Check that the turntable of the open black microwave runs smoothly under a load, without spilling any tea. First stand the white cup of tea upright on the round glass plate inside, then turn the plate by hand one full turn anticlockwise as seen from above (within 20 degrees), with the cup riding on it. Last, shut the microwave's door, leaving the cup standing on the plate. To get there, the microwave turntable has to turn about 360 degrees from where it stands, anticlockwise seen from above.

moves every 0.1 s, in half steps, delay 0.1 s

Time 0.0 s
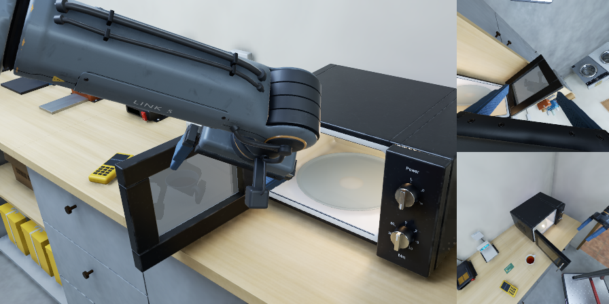C528 R487605422464567565410456496128e417519350

hold
R499498506501500496500
R499494516505498491500
R494486536509494482500
R494478558513490471500
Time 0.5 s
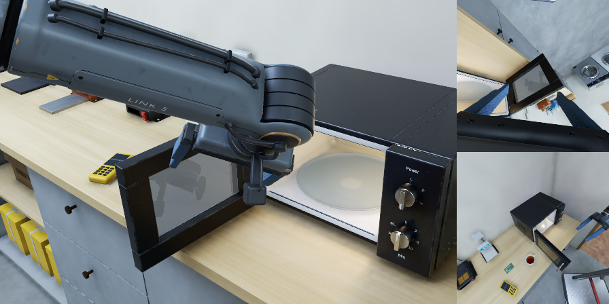C528 R486604426468567566408462493128e415519350

R487470579517488459500
R481466594520486452500
R472462600522484450500
R470464600522484450500
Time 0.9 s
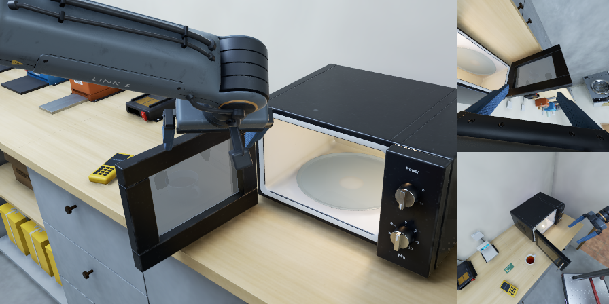C528 R482597446483566573402497480128e405518348

R462468600520484452500
R456470599519484454500
R452474597519484454500
R448478598519486454500
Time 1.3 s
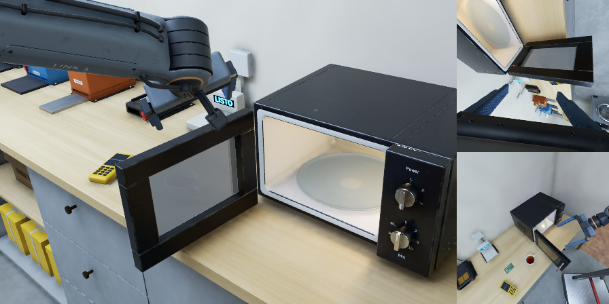C528 R473590467496560580411535470128e400517345

R445486594515486457500
R441492593511486458500
R438502592507488458500
R436510590505490459500
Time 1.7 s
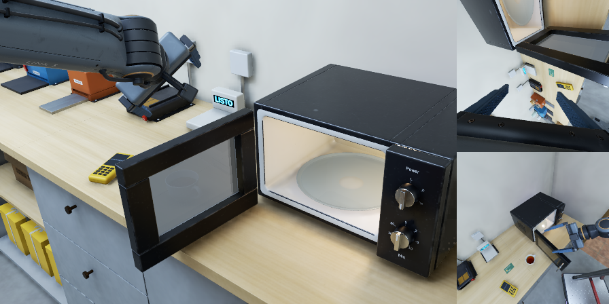C528 R461589488506553585430563466128e400517345

R440522587501490457500
R439534583497492458500
R452534567496494466500
R470526540496496476500
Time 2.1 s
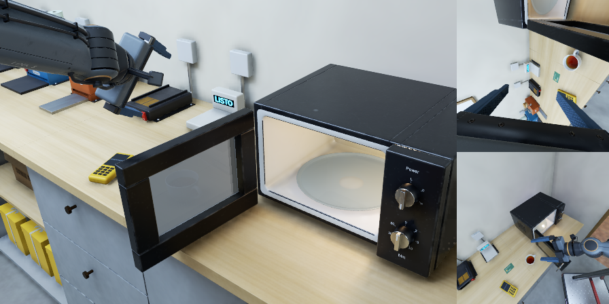C528 R449595505516551585454580461128e403518353

R484520523495498485500
R485518521496500487500
R486518523496500487500
R485518521496500487500
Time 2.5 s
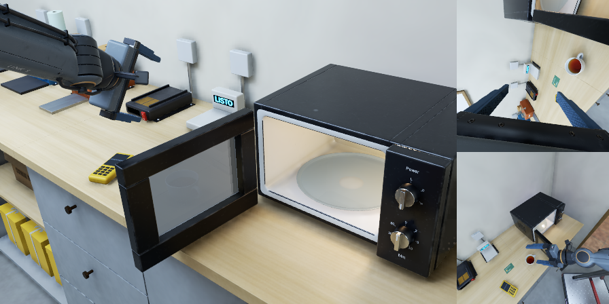C528 R446600510522551583464583458128e404518359

R485518519494500487500
R483540529486500478500
R477568542477502461500
R475594545467504451500
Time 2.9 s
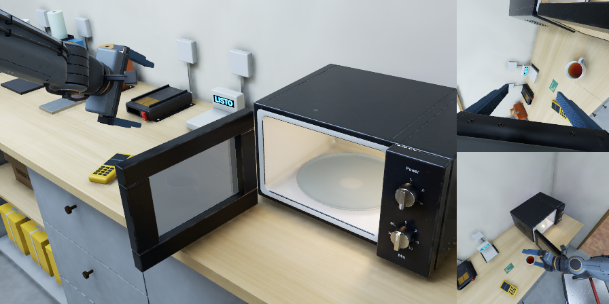C528 R442609516532554577480584449128e404520370

R484594537463506447500
R493594530459508448500
R499590520455510449500
R506582511453514451500
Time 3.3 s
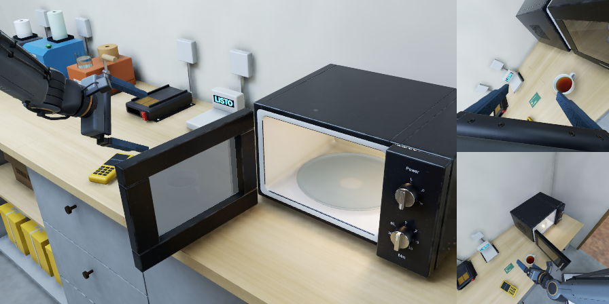C528 R440629523558558557507566425128e400530395

R507576505452516455500
R508568501449518460500
R511562496445520463500
R511550494448522470500
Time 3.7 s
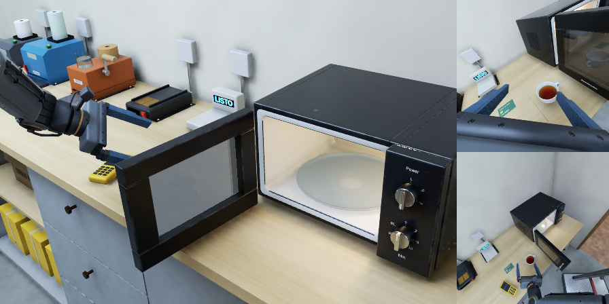C528 R442645523581553526511529405128e393547419

R507534493454524477500
R505522493465520486500
R503514493478512491500
R503504495489506496500
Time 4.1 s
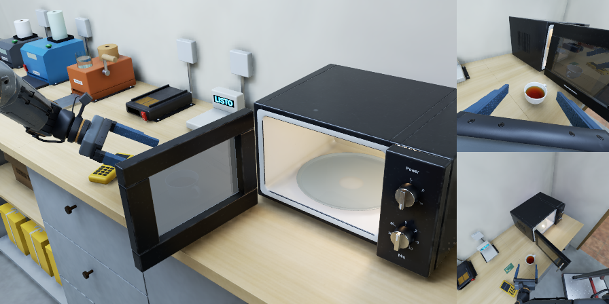C528 R443650522588547500500501400128e391563432

hold
hold
hold
R506508499
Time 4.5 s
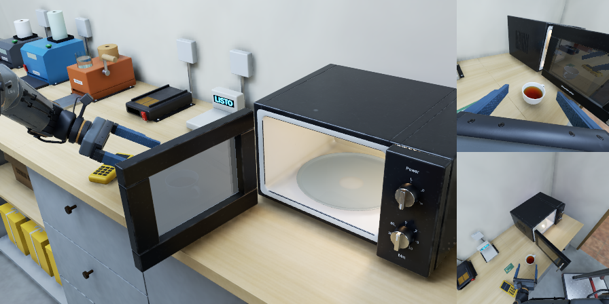C528 R443651522589546499499500400128e390564432

R514518498500500498497
R524536496
R534554494500500500493
R546568494
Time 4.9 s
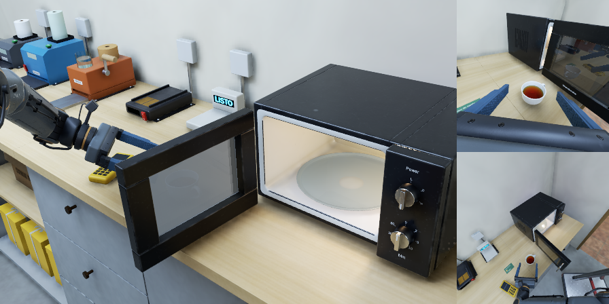C528 R448658521589545498498499400121e393567435

R552570493500500500492
R554556495
R548538498502498500497
R538522500
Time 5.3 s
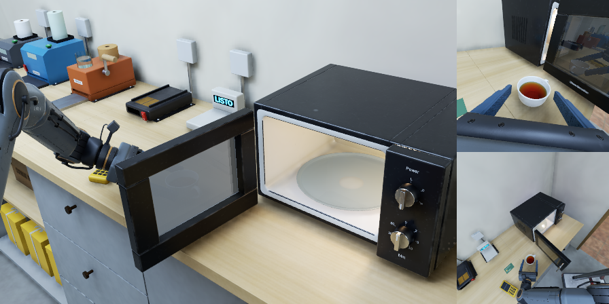C528 R459670520589545499499500400110e398573438

R524512498500500502500
R512506498
hold
hold
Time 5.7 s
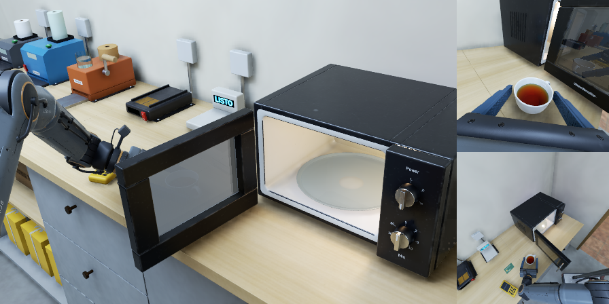C528 R463672520589546499499500400110e400573438

R500500500500500500460
R500500500500500500460
R500500500500500500460
hold
R500498500500500500460
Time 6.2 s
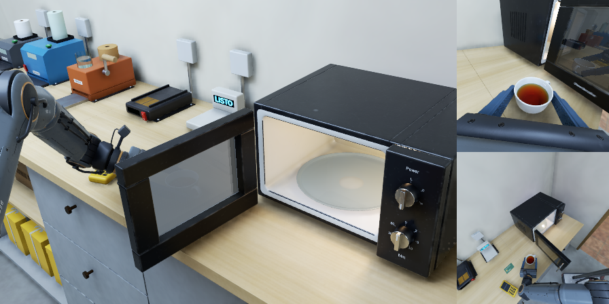C528 R463672520589546499498500400085e400574438

R500498500500500500490
R500500500500500500490
R500500500500500500490
hold
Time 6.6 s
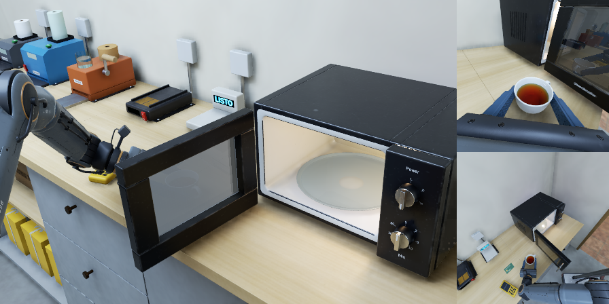C528 R463672520589546499498500400085e400574438

hold
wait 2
R500490500
R500480500
R500460500
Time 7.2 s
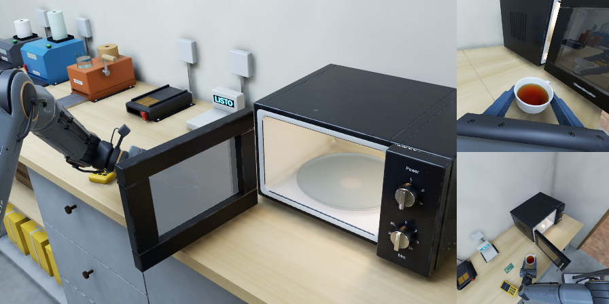C528 R463670520589546499499500400085e400572438

R500444500
R500436500
R500440500
R500454500
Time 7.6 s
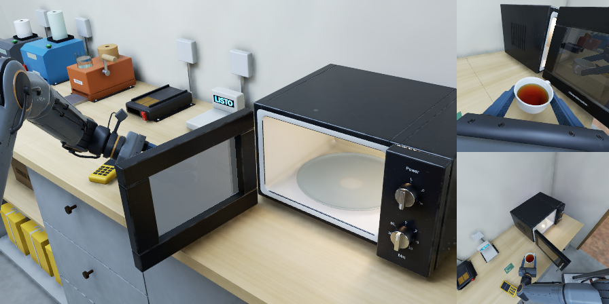C528 R463658520589546499499500400085e400566434

R500470500500500498500
hold
R498494500
hold
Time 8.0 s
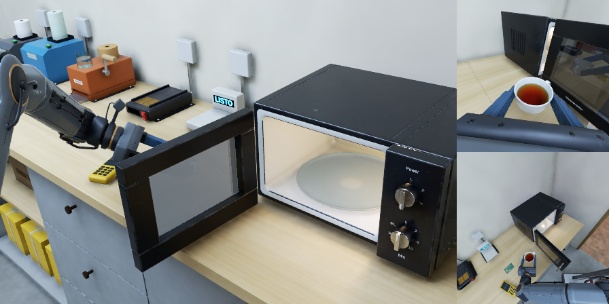C528 R463655520589545499499500400085e400564433

hold
R500492500
R500480500
R500464500
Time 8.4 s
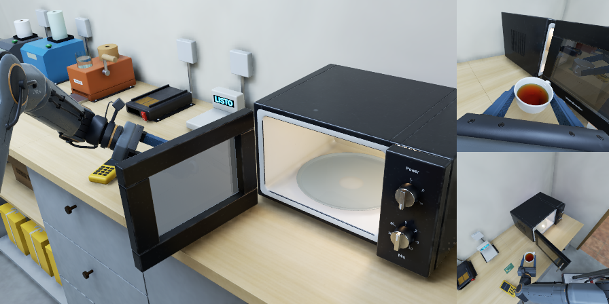C528 R463653520589545499499500400085e400563432

R502448500500498500500
R502430498500496500500
R502412498
R500398500500498500500
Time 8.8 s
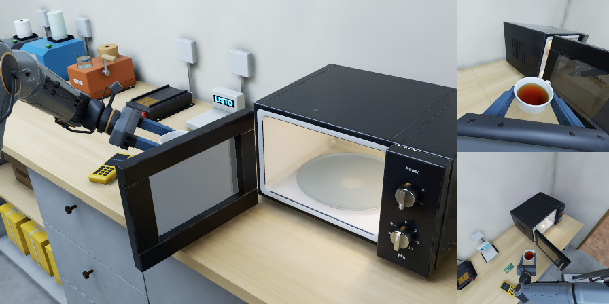C528 R463638520589546501501500400085e400556426

R502390500500496498500
R503388495500496498500
R507390493500496500500
R518394485500494500500
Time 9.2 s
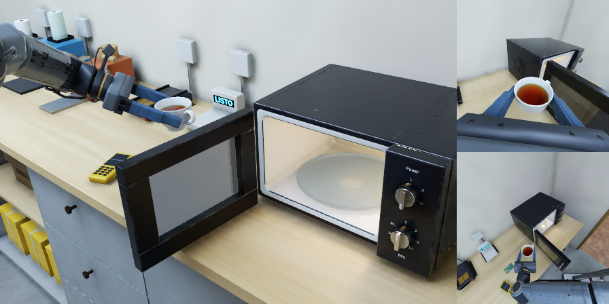C528 R464614519589546503504500400085e401546417

R528400475500492498500
R541412465500488498500
R551426455500488500500
R563442443500486500500
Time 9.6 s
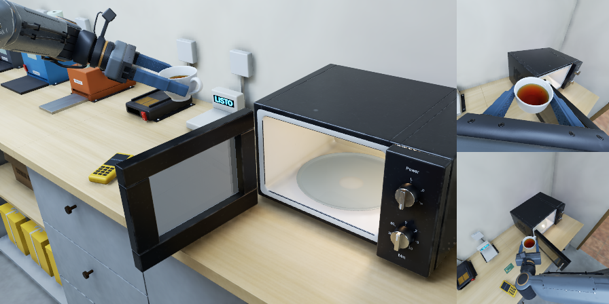C528 R472595512588545511512500401085e404535403

R570460435500484500500
R574476431500484500500
R577488428500484500500
R579496428500486500500
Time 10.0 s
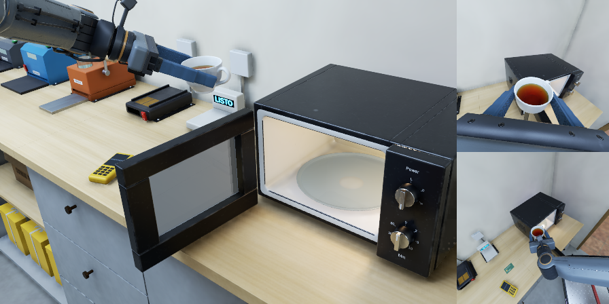C528 R488590497586545522525500403085e408525383

R577498428500486500500
R577500428500484500500
R577504428500484500500
R575518430500484498500
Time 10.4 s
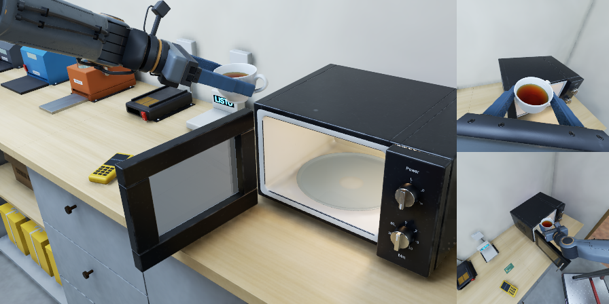C528 R505590482583545533537500407085e409520367

R570532435500482498500
R562550445500482500500
R552566457498482500500
R536578472498484500500
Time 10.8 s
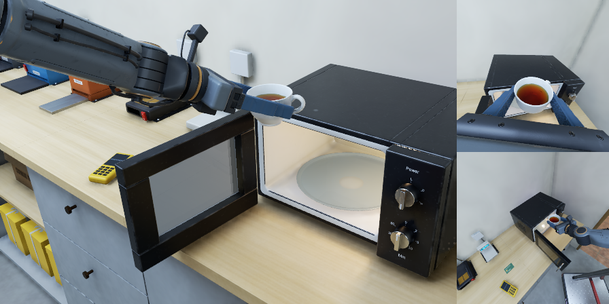C528 R519601470577545544550500413085e411519361

R525580480500488500500
R516588489500488498500
R510596496500486498500
R507602505500486500500
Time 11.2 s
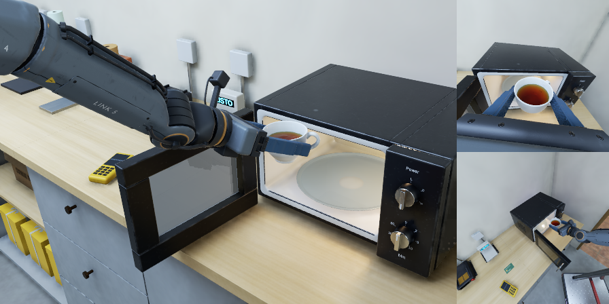C528 R523621467573545552558500419085e419522368

R510600512500488500500
R520598523500488500500
R530590535500488500500
R542576546500488500500
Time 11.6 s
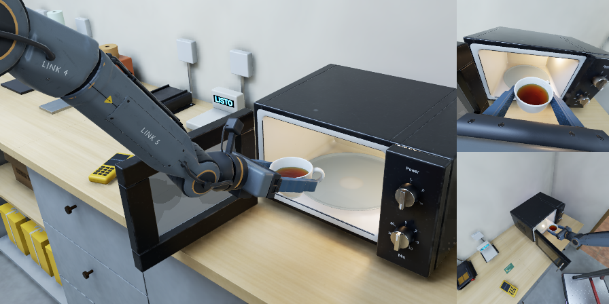C528 R528642472568546558565500424085e433529381

R552556554500490500500
R559538559500494500500
R562524567500496500500
R562514569502496500500
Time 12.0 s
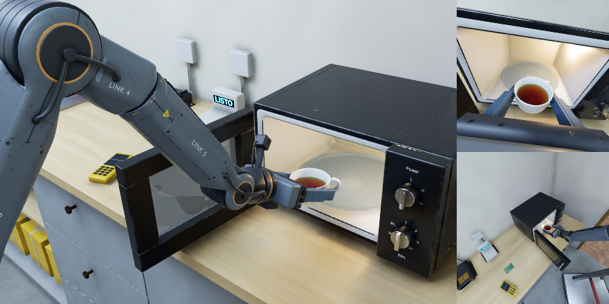C528 R540653484564546562569500428085e446540392

R564506568502496498500
R565502570
R565500570500498500500
R562502567500496500500
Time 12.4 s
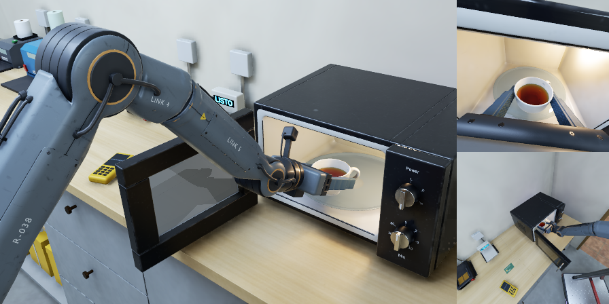C528 R554655500562546563571500430085e455551400

R559500563
R550500556
R540498544502498498500
R528500532
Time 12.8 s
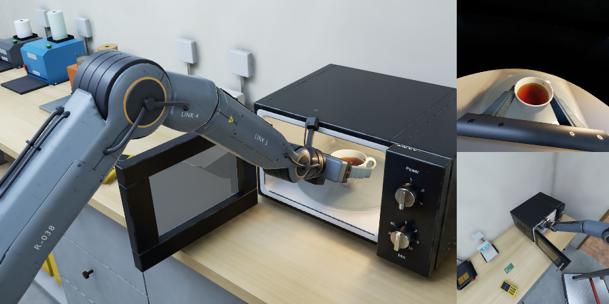C528 R565657511561546564572500431085e461561406

R517508519
R506512509
R503510504
R500506500
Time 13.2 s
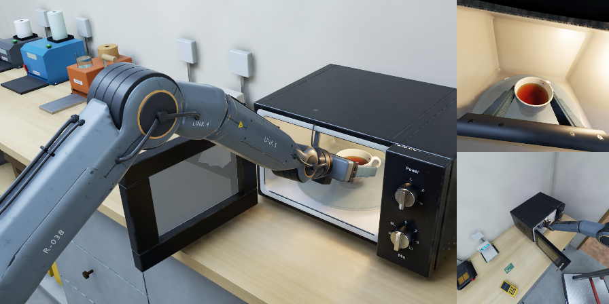C528 R568659514561545565573500431085e463566408

hold
hold
R498504498498500500527
hold
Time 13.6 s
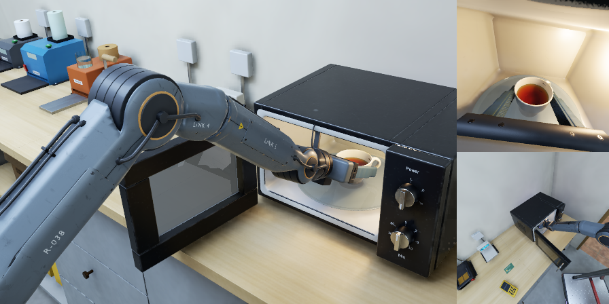C528 R568659514561545565573500431085e463566408

hold
hold
hold
R500500500
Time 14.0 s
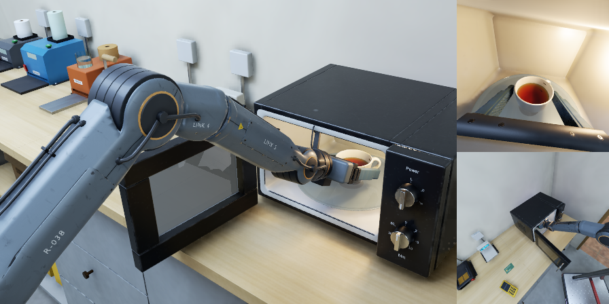C528 R568660514561545565573500431112e463566408

hold
R495498495
R487496486
R473492472
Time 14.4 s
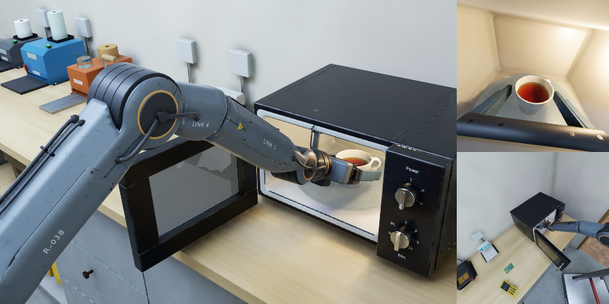C528 R566660513561546565573500431112e463564407

R461490460500500500494
R449486450500498500500
R439486449498496502460
R427488466497492505460
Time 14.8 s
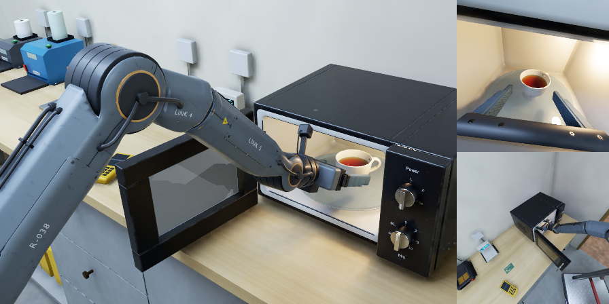C528 R555657502560546565573500432086e457553401

R421492487493486505460
R425498511491482508460
R436502527491480508461
R461510543491478506500
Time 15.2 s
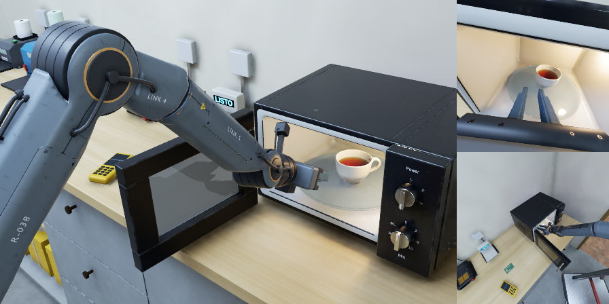C528 R540656503550552569581500441007e451547398

R485514553494478503493
R504520558498478502500
R514518558500480502500
R514514544500486500500
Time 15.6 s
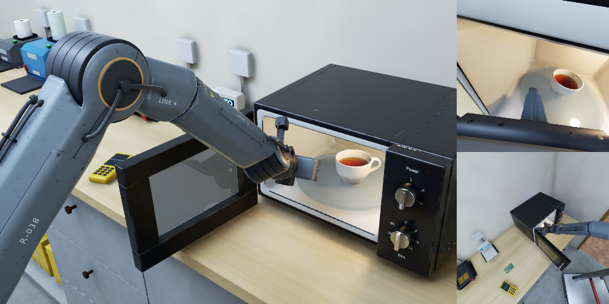C528 R540660516538555575589500455000e456554403

R509508527500492500500
R504502511
R503502504500498500500
hold
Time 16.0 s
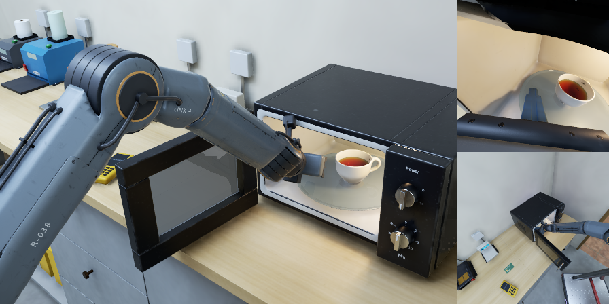C528 R541661519535555576591500458000e458558405

hold
R498508500
R496518503
R496522503
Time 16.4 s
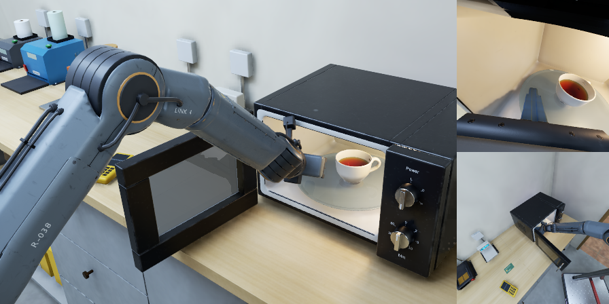C528 R540663519535555576591500458000e458559405

R498518500
R496510489500504500500
R496506474500508500500
R496506454500516500500
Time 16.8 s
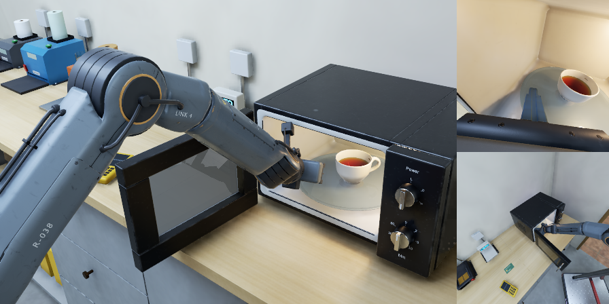C528 R540665517537554575590500456000e458558405

R501506435500522502500
R512506425498524502500
R522506425496526503500
R535506429496528503500
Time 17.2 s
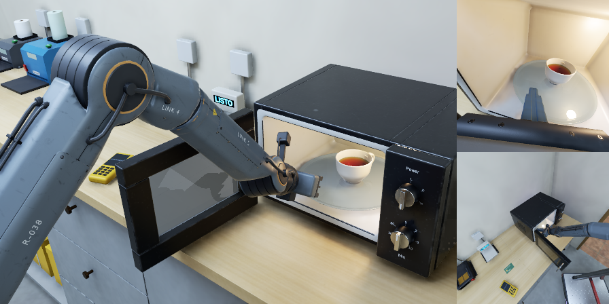C528 R542665502550553568581501441000e455552401

R544506436496526503500
R553506444496526501500
R563506453496528501500
R569506464498528502500
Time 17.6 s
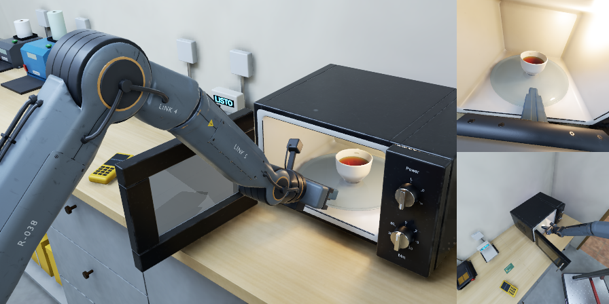C528 R553665490562554557567500426000e456551399

R575506475500526500500
R577506489500526500500
R573506500500526500500
R552506507498518502500
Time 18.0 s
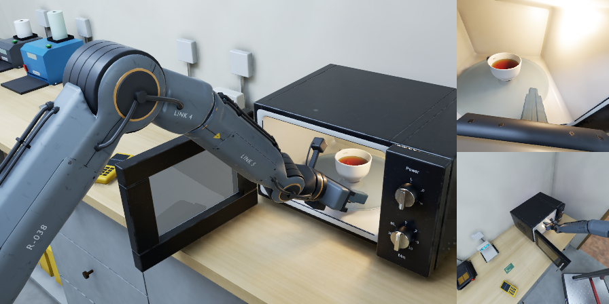C528 R569665487572554544552500414000e460557402

R532504507498512502500
R515494504500506500500
R500482500
R481476493500492500500
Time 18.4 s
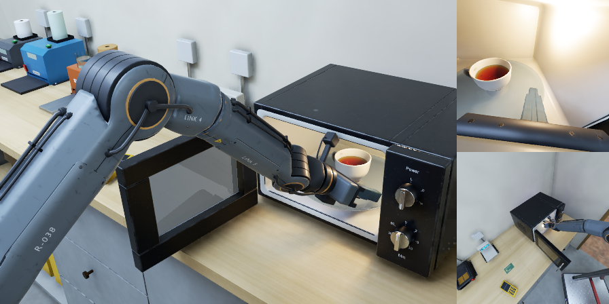C528 R573663488574555539547500412000e461559403

R459480487500486500500
R439488488500480500500
R420492495500474500500
R409496511500470500500
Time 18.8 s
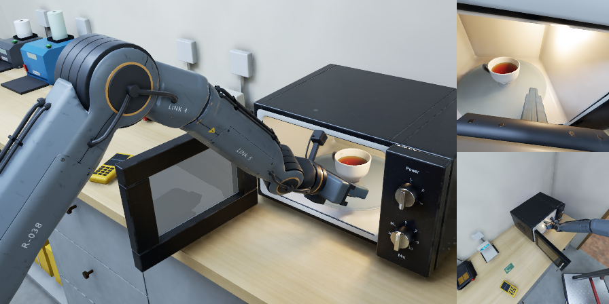C528 R561660485568554550559499420000e456550397

R403500537500468502500
R405502565500464502500
R421500586500462500500
R446500598500464500500
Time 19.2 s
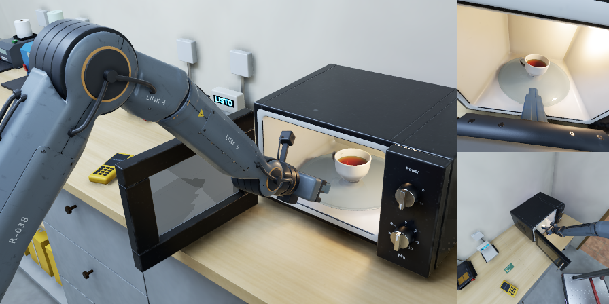C528 R542660498553555565578500437000e452547398

R473502602500466500500
R495506592500470502500
R508510572500476502500
R512516547502484500500
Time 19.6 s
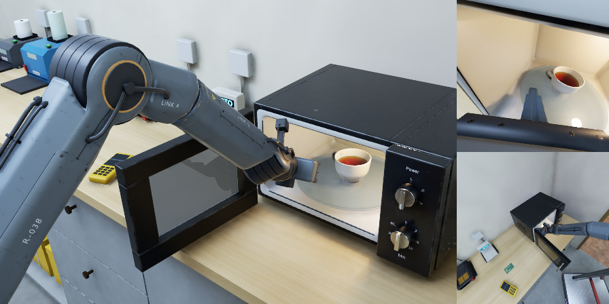C528 R539661517538555574589500455000e456555404

R510522523502490500500
R503520504502498500500
R500510486502504500500
R497506468500510500500
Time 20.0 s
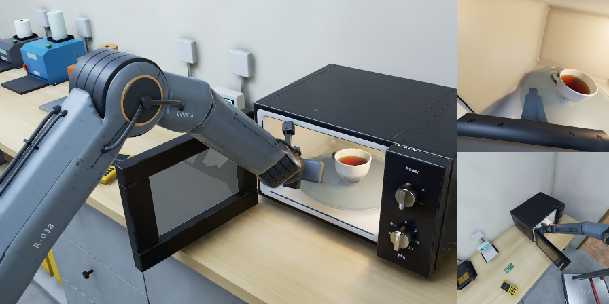C528 R540665518536554576590500457000e458559406

R499506447498518500500
R505506432498524500500
R516506426498526500500
R526506429498526502500
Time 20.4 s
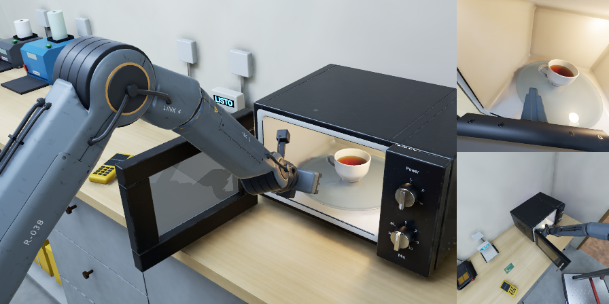C528 R541665505548553570583500444000e455553402

R539506433496526503500
R550506437496528503500
R558506446496528503500
R566506456496528501500
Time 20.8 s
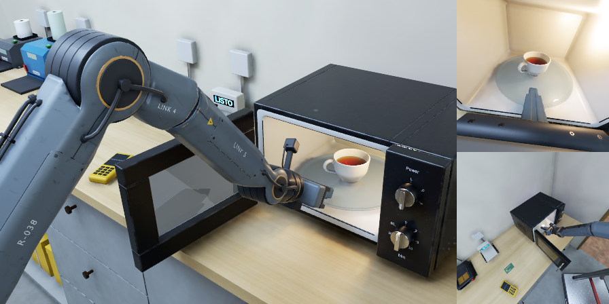C528 R551665492560554559570501429000e456551399

R572506468498528500500
R574506481500526500500
R576504495500526500500
R567504503498522500500
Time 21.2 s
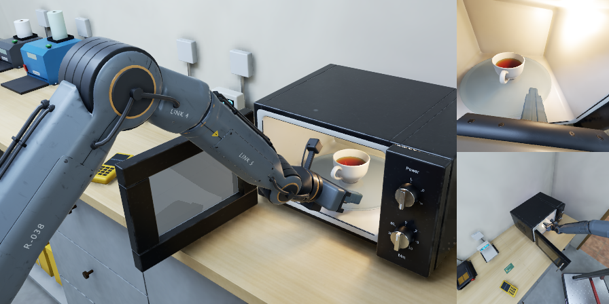C528 R567665487571554546554500416000e460555401

R548506508498516500500
R530506507500510500500
hold
R502506502500502502500
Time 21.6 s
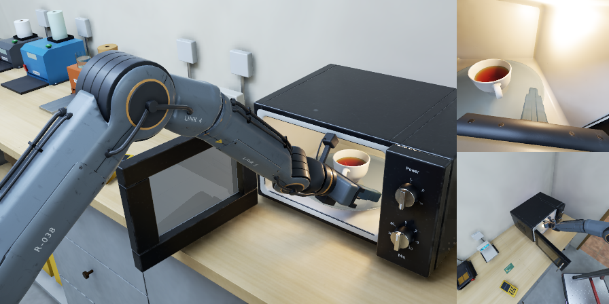C528 R574665488574554540547500412000e462560403

hold
hold
hold
R498494500
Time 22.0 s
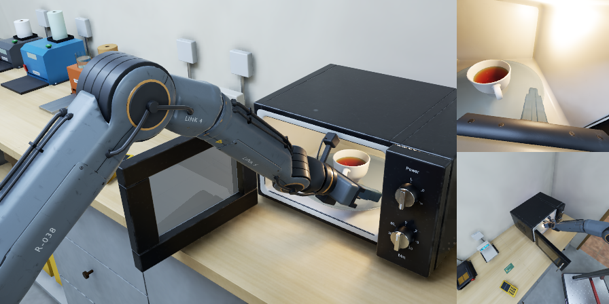C528 R574665488574554539547500412000e462560403

R494482499500498500500
R478476491500492500500
R459482487500486500500
R437490488500480500500
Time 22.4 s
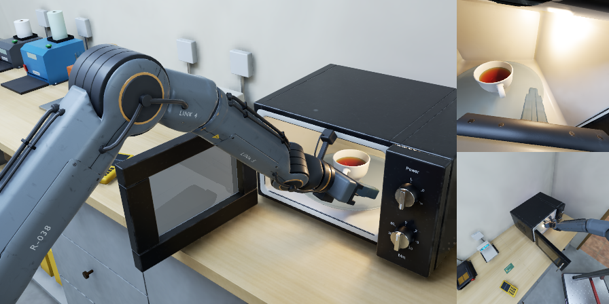C528 R569661486572554543552500414000e459555400

R420494495500474500500
R411496511500470500500
R403500537500466500500
R405500565500464502500
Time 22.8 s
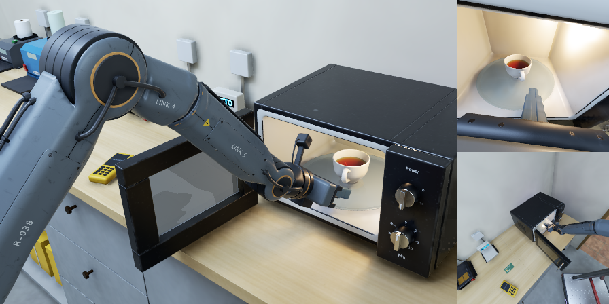C528 R550660489561554558569500428000e453547396

R423500584498464502500
R448502598498464500500
R473502604500466500500
R495506592502470500500
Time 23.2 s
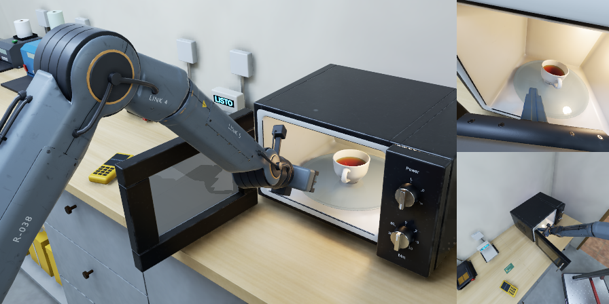C528 R538661509544555571585500447000e453551401

R508510570502476500500
R512516545500484502500
R508522521
R502520502
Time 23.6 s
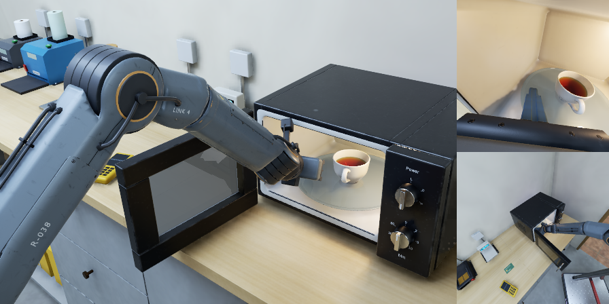C528 R540664519535555576591500458000e458559406

R500510486502504498500
R500506465500512500500
R501508445500518500500
R508508430498524500500
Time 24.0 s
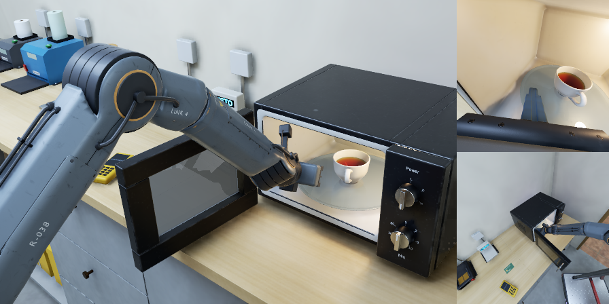C528 R539665513541553574587500451000e457555404

R518508424498526500500
R528508428498526502500
R541508432496526503500
R551508439496528501500
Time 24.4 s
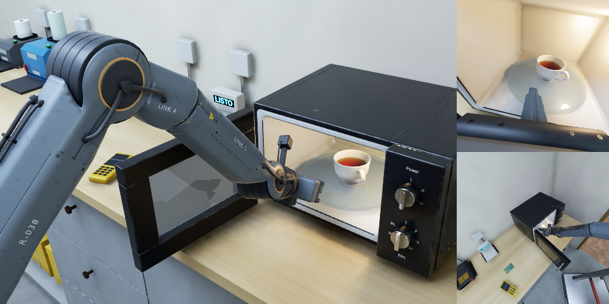C528 R545665498554554565577501436000e455551400

R560508447498528500500
R568508456498528500500
R574508469498528500500
R574508481498526500500
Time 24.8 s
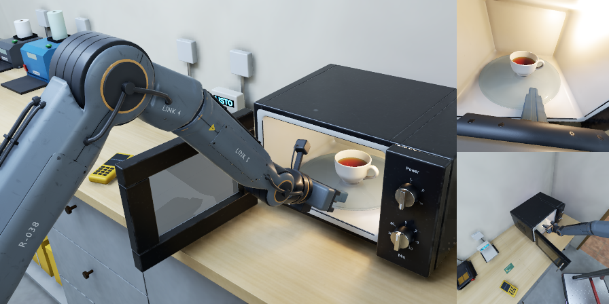C528 R559665488566554552562500421000e457552399

R574506496500524502500
R565506503500522502500
R546506506500516500500
R525508504500510500500
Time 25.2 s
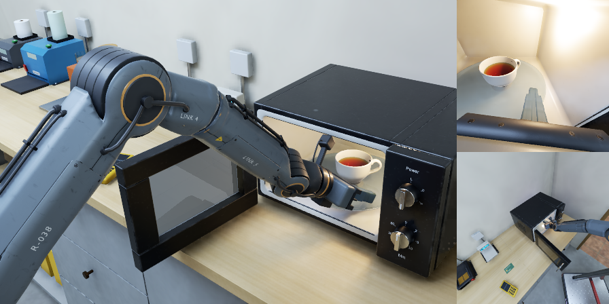C528 R572665488573554542549500413000e461559402

R511508502
hold
hold
R498496500
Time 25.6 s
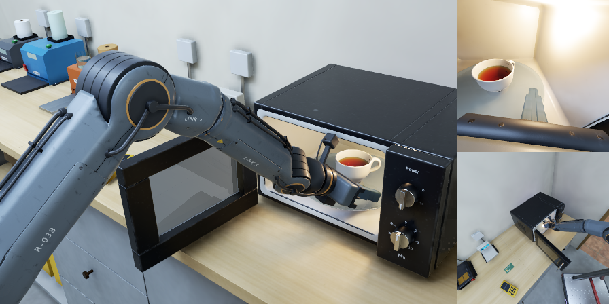C528 R574665488574554540548500412000e462560403

R496486499
R489476494498498500500
R473476486498494500500
R451478474498490502500
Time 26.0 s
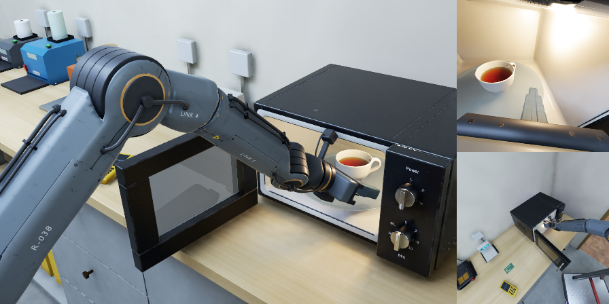C528 R571661486573555541549500413000e459555401

R433482461499486504500
R419484453497482505500
R410484450497480505500
R407480445495482507500
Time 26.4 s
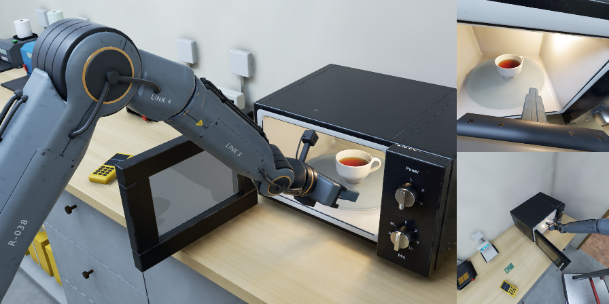C528 R554657477566557549560500420000e451543391

R409476442493484509500
R411468444490488514500
R414460446487494516500
R414448450485496517500
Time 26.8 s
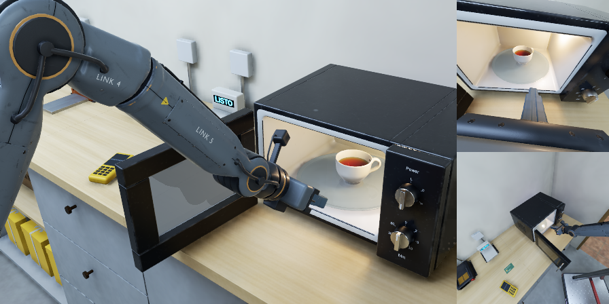C528 R534650464556566550567500425000e437530378

R418440461486496514500
R418432469488494512500
R417428479490492512500
R417424488491492510500
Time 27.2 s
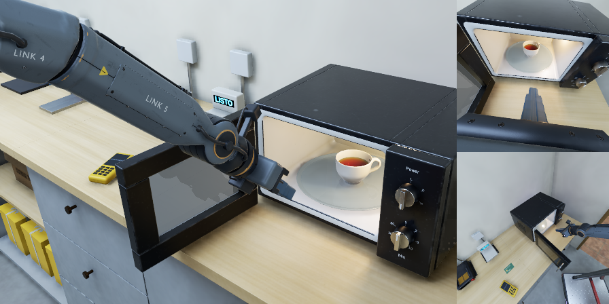C528 R516636457548574547570500428000e421521365

R418422494491490510500
R417420500491488510500
R416424508493488509500
R413426513491486508500
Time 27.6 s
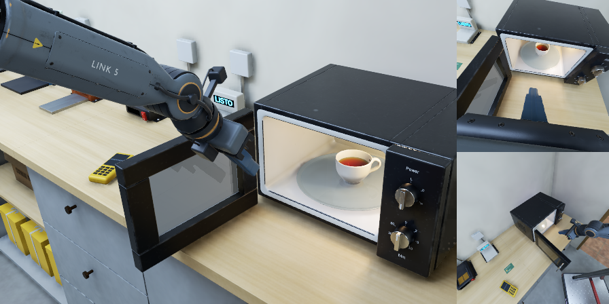C528 R498619457540579546575500434000e407518353

R412432517491484508500
R409438524489482510500
R403442528488480510500
R400452535488478510500
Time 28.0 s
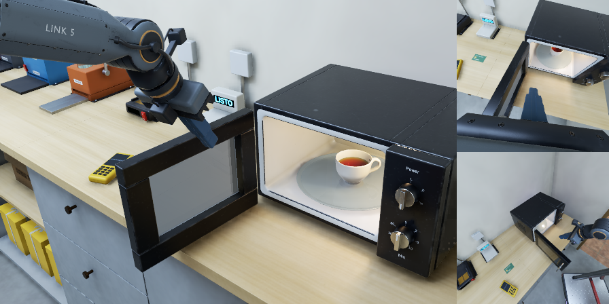C528 R479606461530585543583499444000e401517346

R397462538486476511500
R397476540482476511500
R400486543480476512500
R412504545484480511500
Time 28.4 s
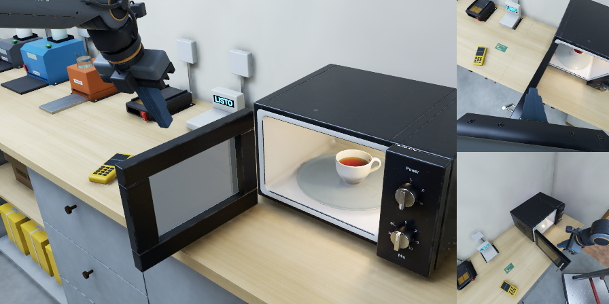C528 R457600469518592536591499458000e402518349

R430522542489482508500
R453538534495488505500
R475552522498492502500
R493562507500496502500
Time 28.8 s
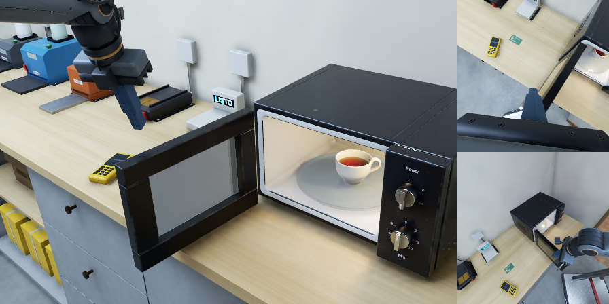C528 R447608476512594532594499467000e404518356

R504566497502500502500
R507550493
R503532495500502500500
R502514498
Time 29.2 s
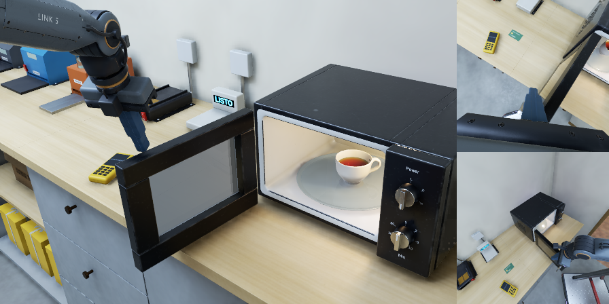C528 R447619475511594532594500466000e405518358

hold
hold
hold
R509500490500502500500
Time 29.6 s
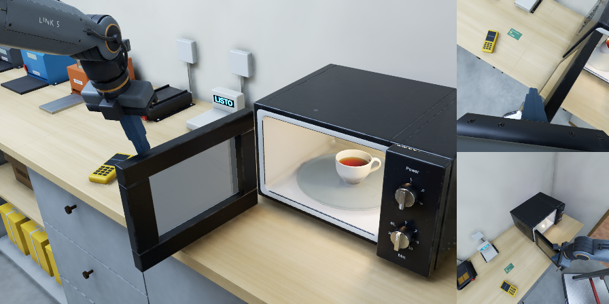C528 R448620475512594532594500466000e405518358

R517500481500504500500
R527498469500508500500
R536500461500512500500
R552500449500514500500
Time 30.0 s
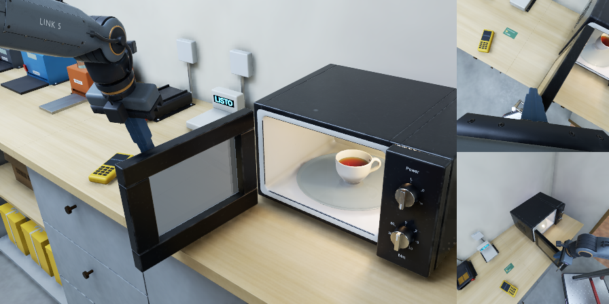C528 R453620469513594531592500460000e404518355

R567500440500518500500
R577500440500522500500
R586500443498522498500
R589500451498522498500
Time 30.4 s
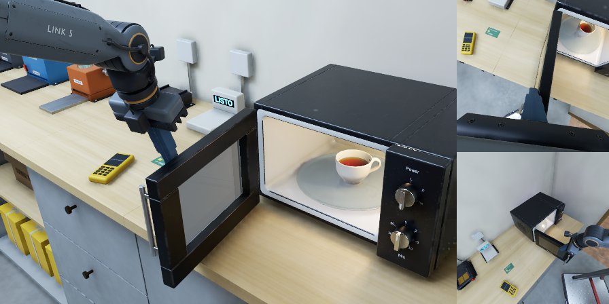C528 R469620456517594529585501448000e404518351

R594500456500522498500
R598500467500522498500
R599500475498520498500
R601500487498518498500
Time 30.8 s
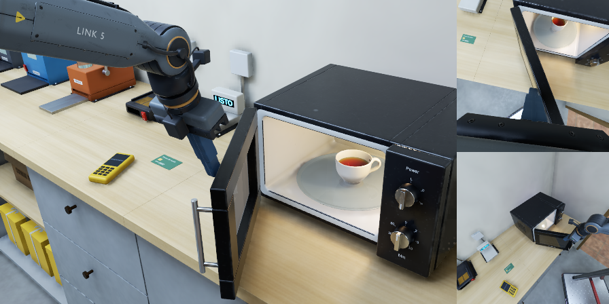C528 R490620448522594526576501435000e409518355

R604500493500516498500
R602500503500514498500
R599500512500514498500
R597502520500512498500
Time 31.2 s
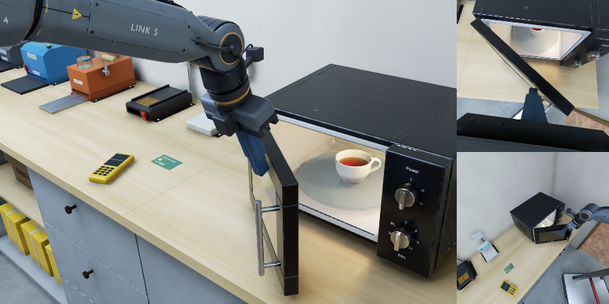C528 R512620449524594523568500427000e421521364

R593500525500508498500
R584500530500506500500
R577500536
R565500536502502498500
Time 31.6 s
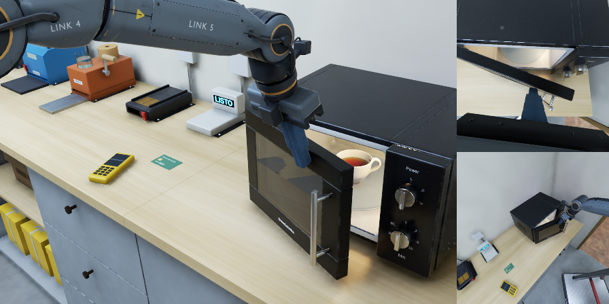C528 R531620455525594521565500424000e435527374

R553500536
R544500533
R537502528
R526498522
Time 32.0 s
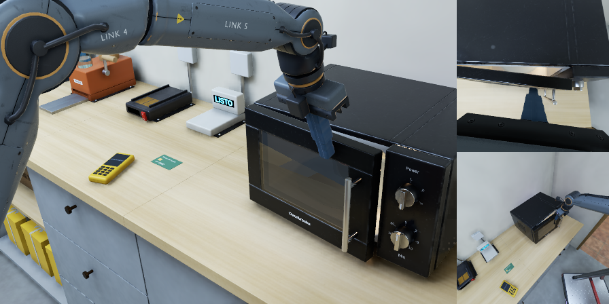C528 R541620462526594522564500423000e443533381

R517498517
R510500511
hold
hold
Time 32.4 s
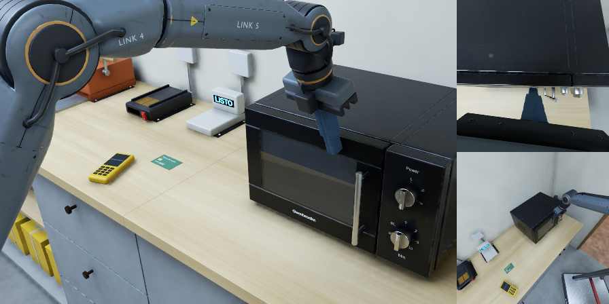C528 R544620464526594522564500423000e445535382

hold
R493494495
R486488488500502500513
R474478476
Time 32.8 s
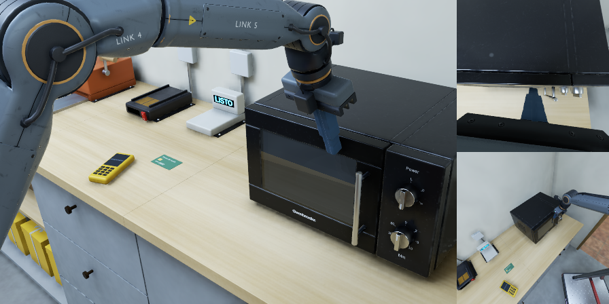C528 R542619463526594522564500423000e444534381

R462466468500500500540
R451450462500498500540
R447440460500498500540
R452442466498500500540
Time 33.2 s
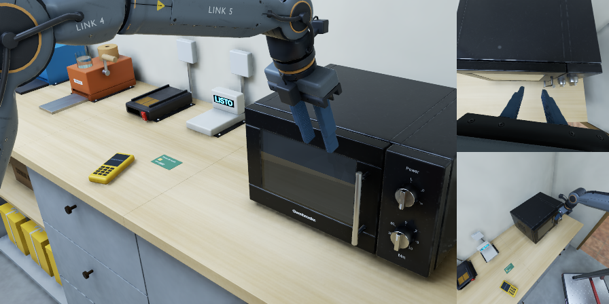C528 R533609456527594523564500424067e433527373

R461452472498500502540
R475468484498500502540
R484480489500500502521
R491492495
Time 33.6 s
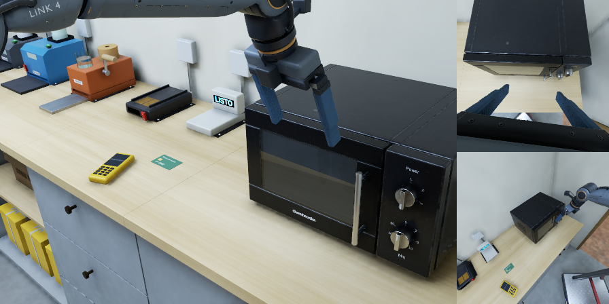C528 R526601451526594522564500423128e427524368

hold
R500500502498500500500
hold
hold
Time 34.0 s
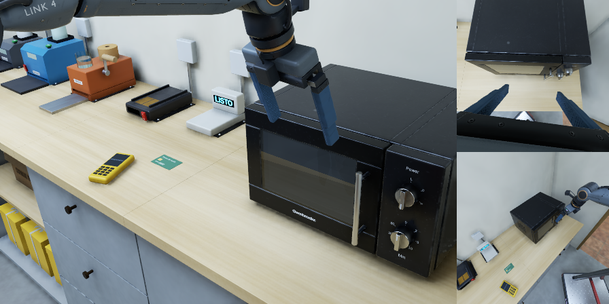C528 R526600451526594522564500423128e427524368

hold
hold
hold
hold
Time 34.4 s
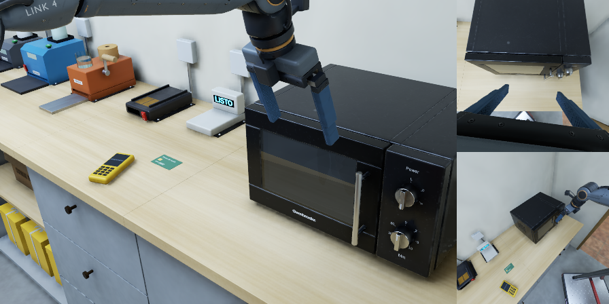C528 R526600451526594522564500423128e427524368

hold
hold
hold
hold
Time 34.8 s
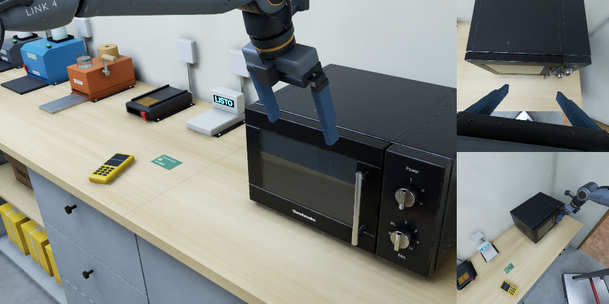C528 R526600451526594522564500423128e427524368

hold
hold
hold
hold
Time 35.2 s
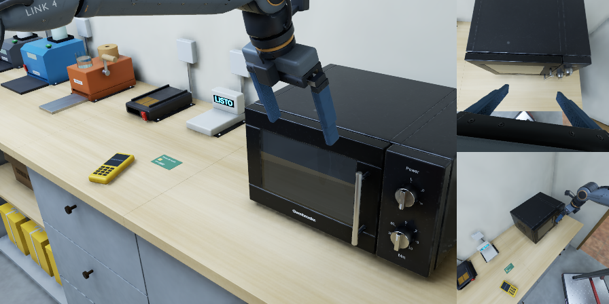C528 R526600451526594522564500423128e427524368

done
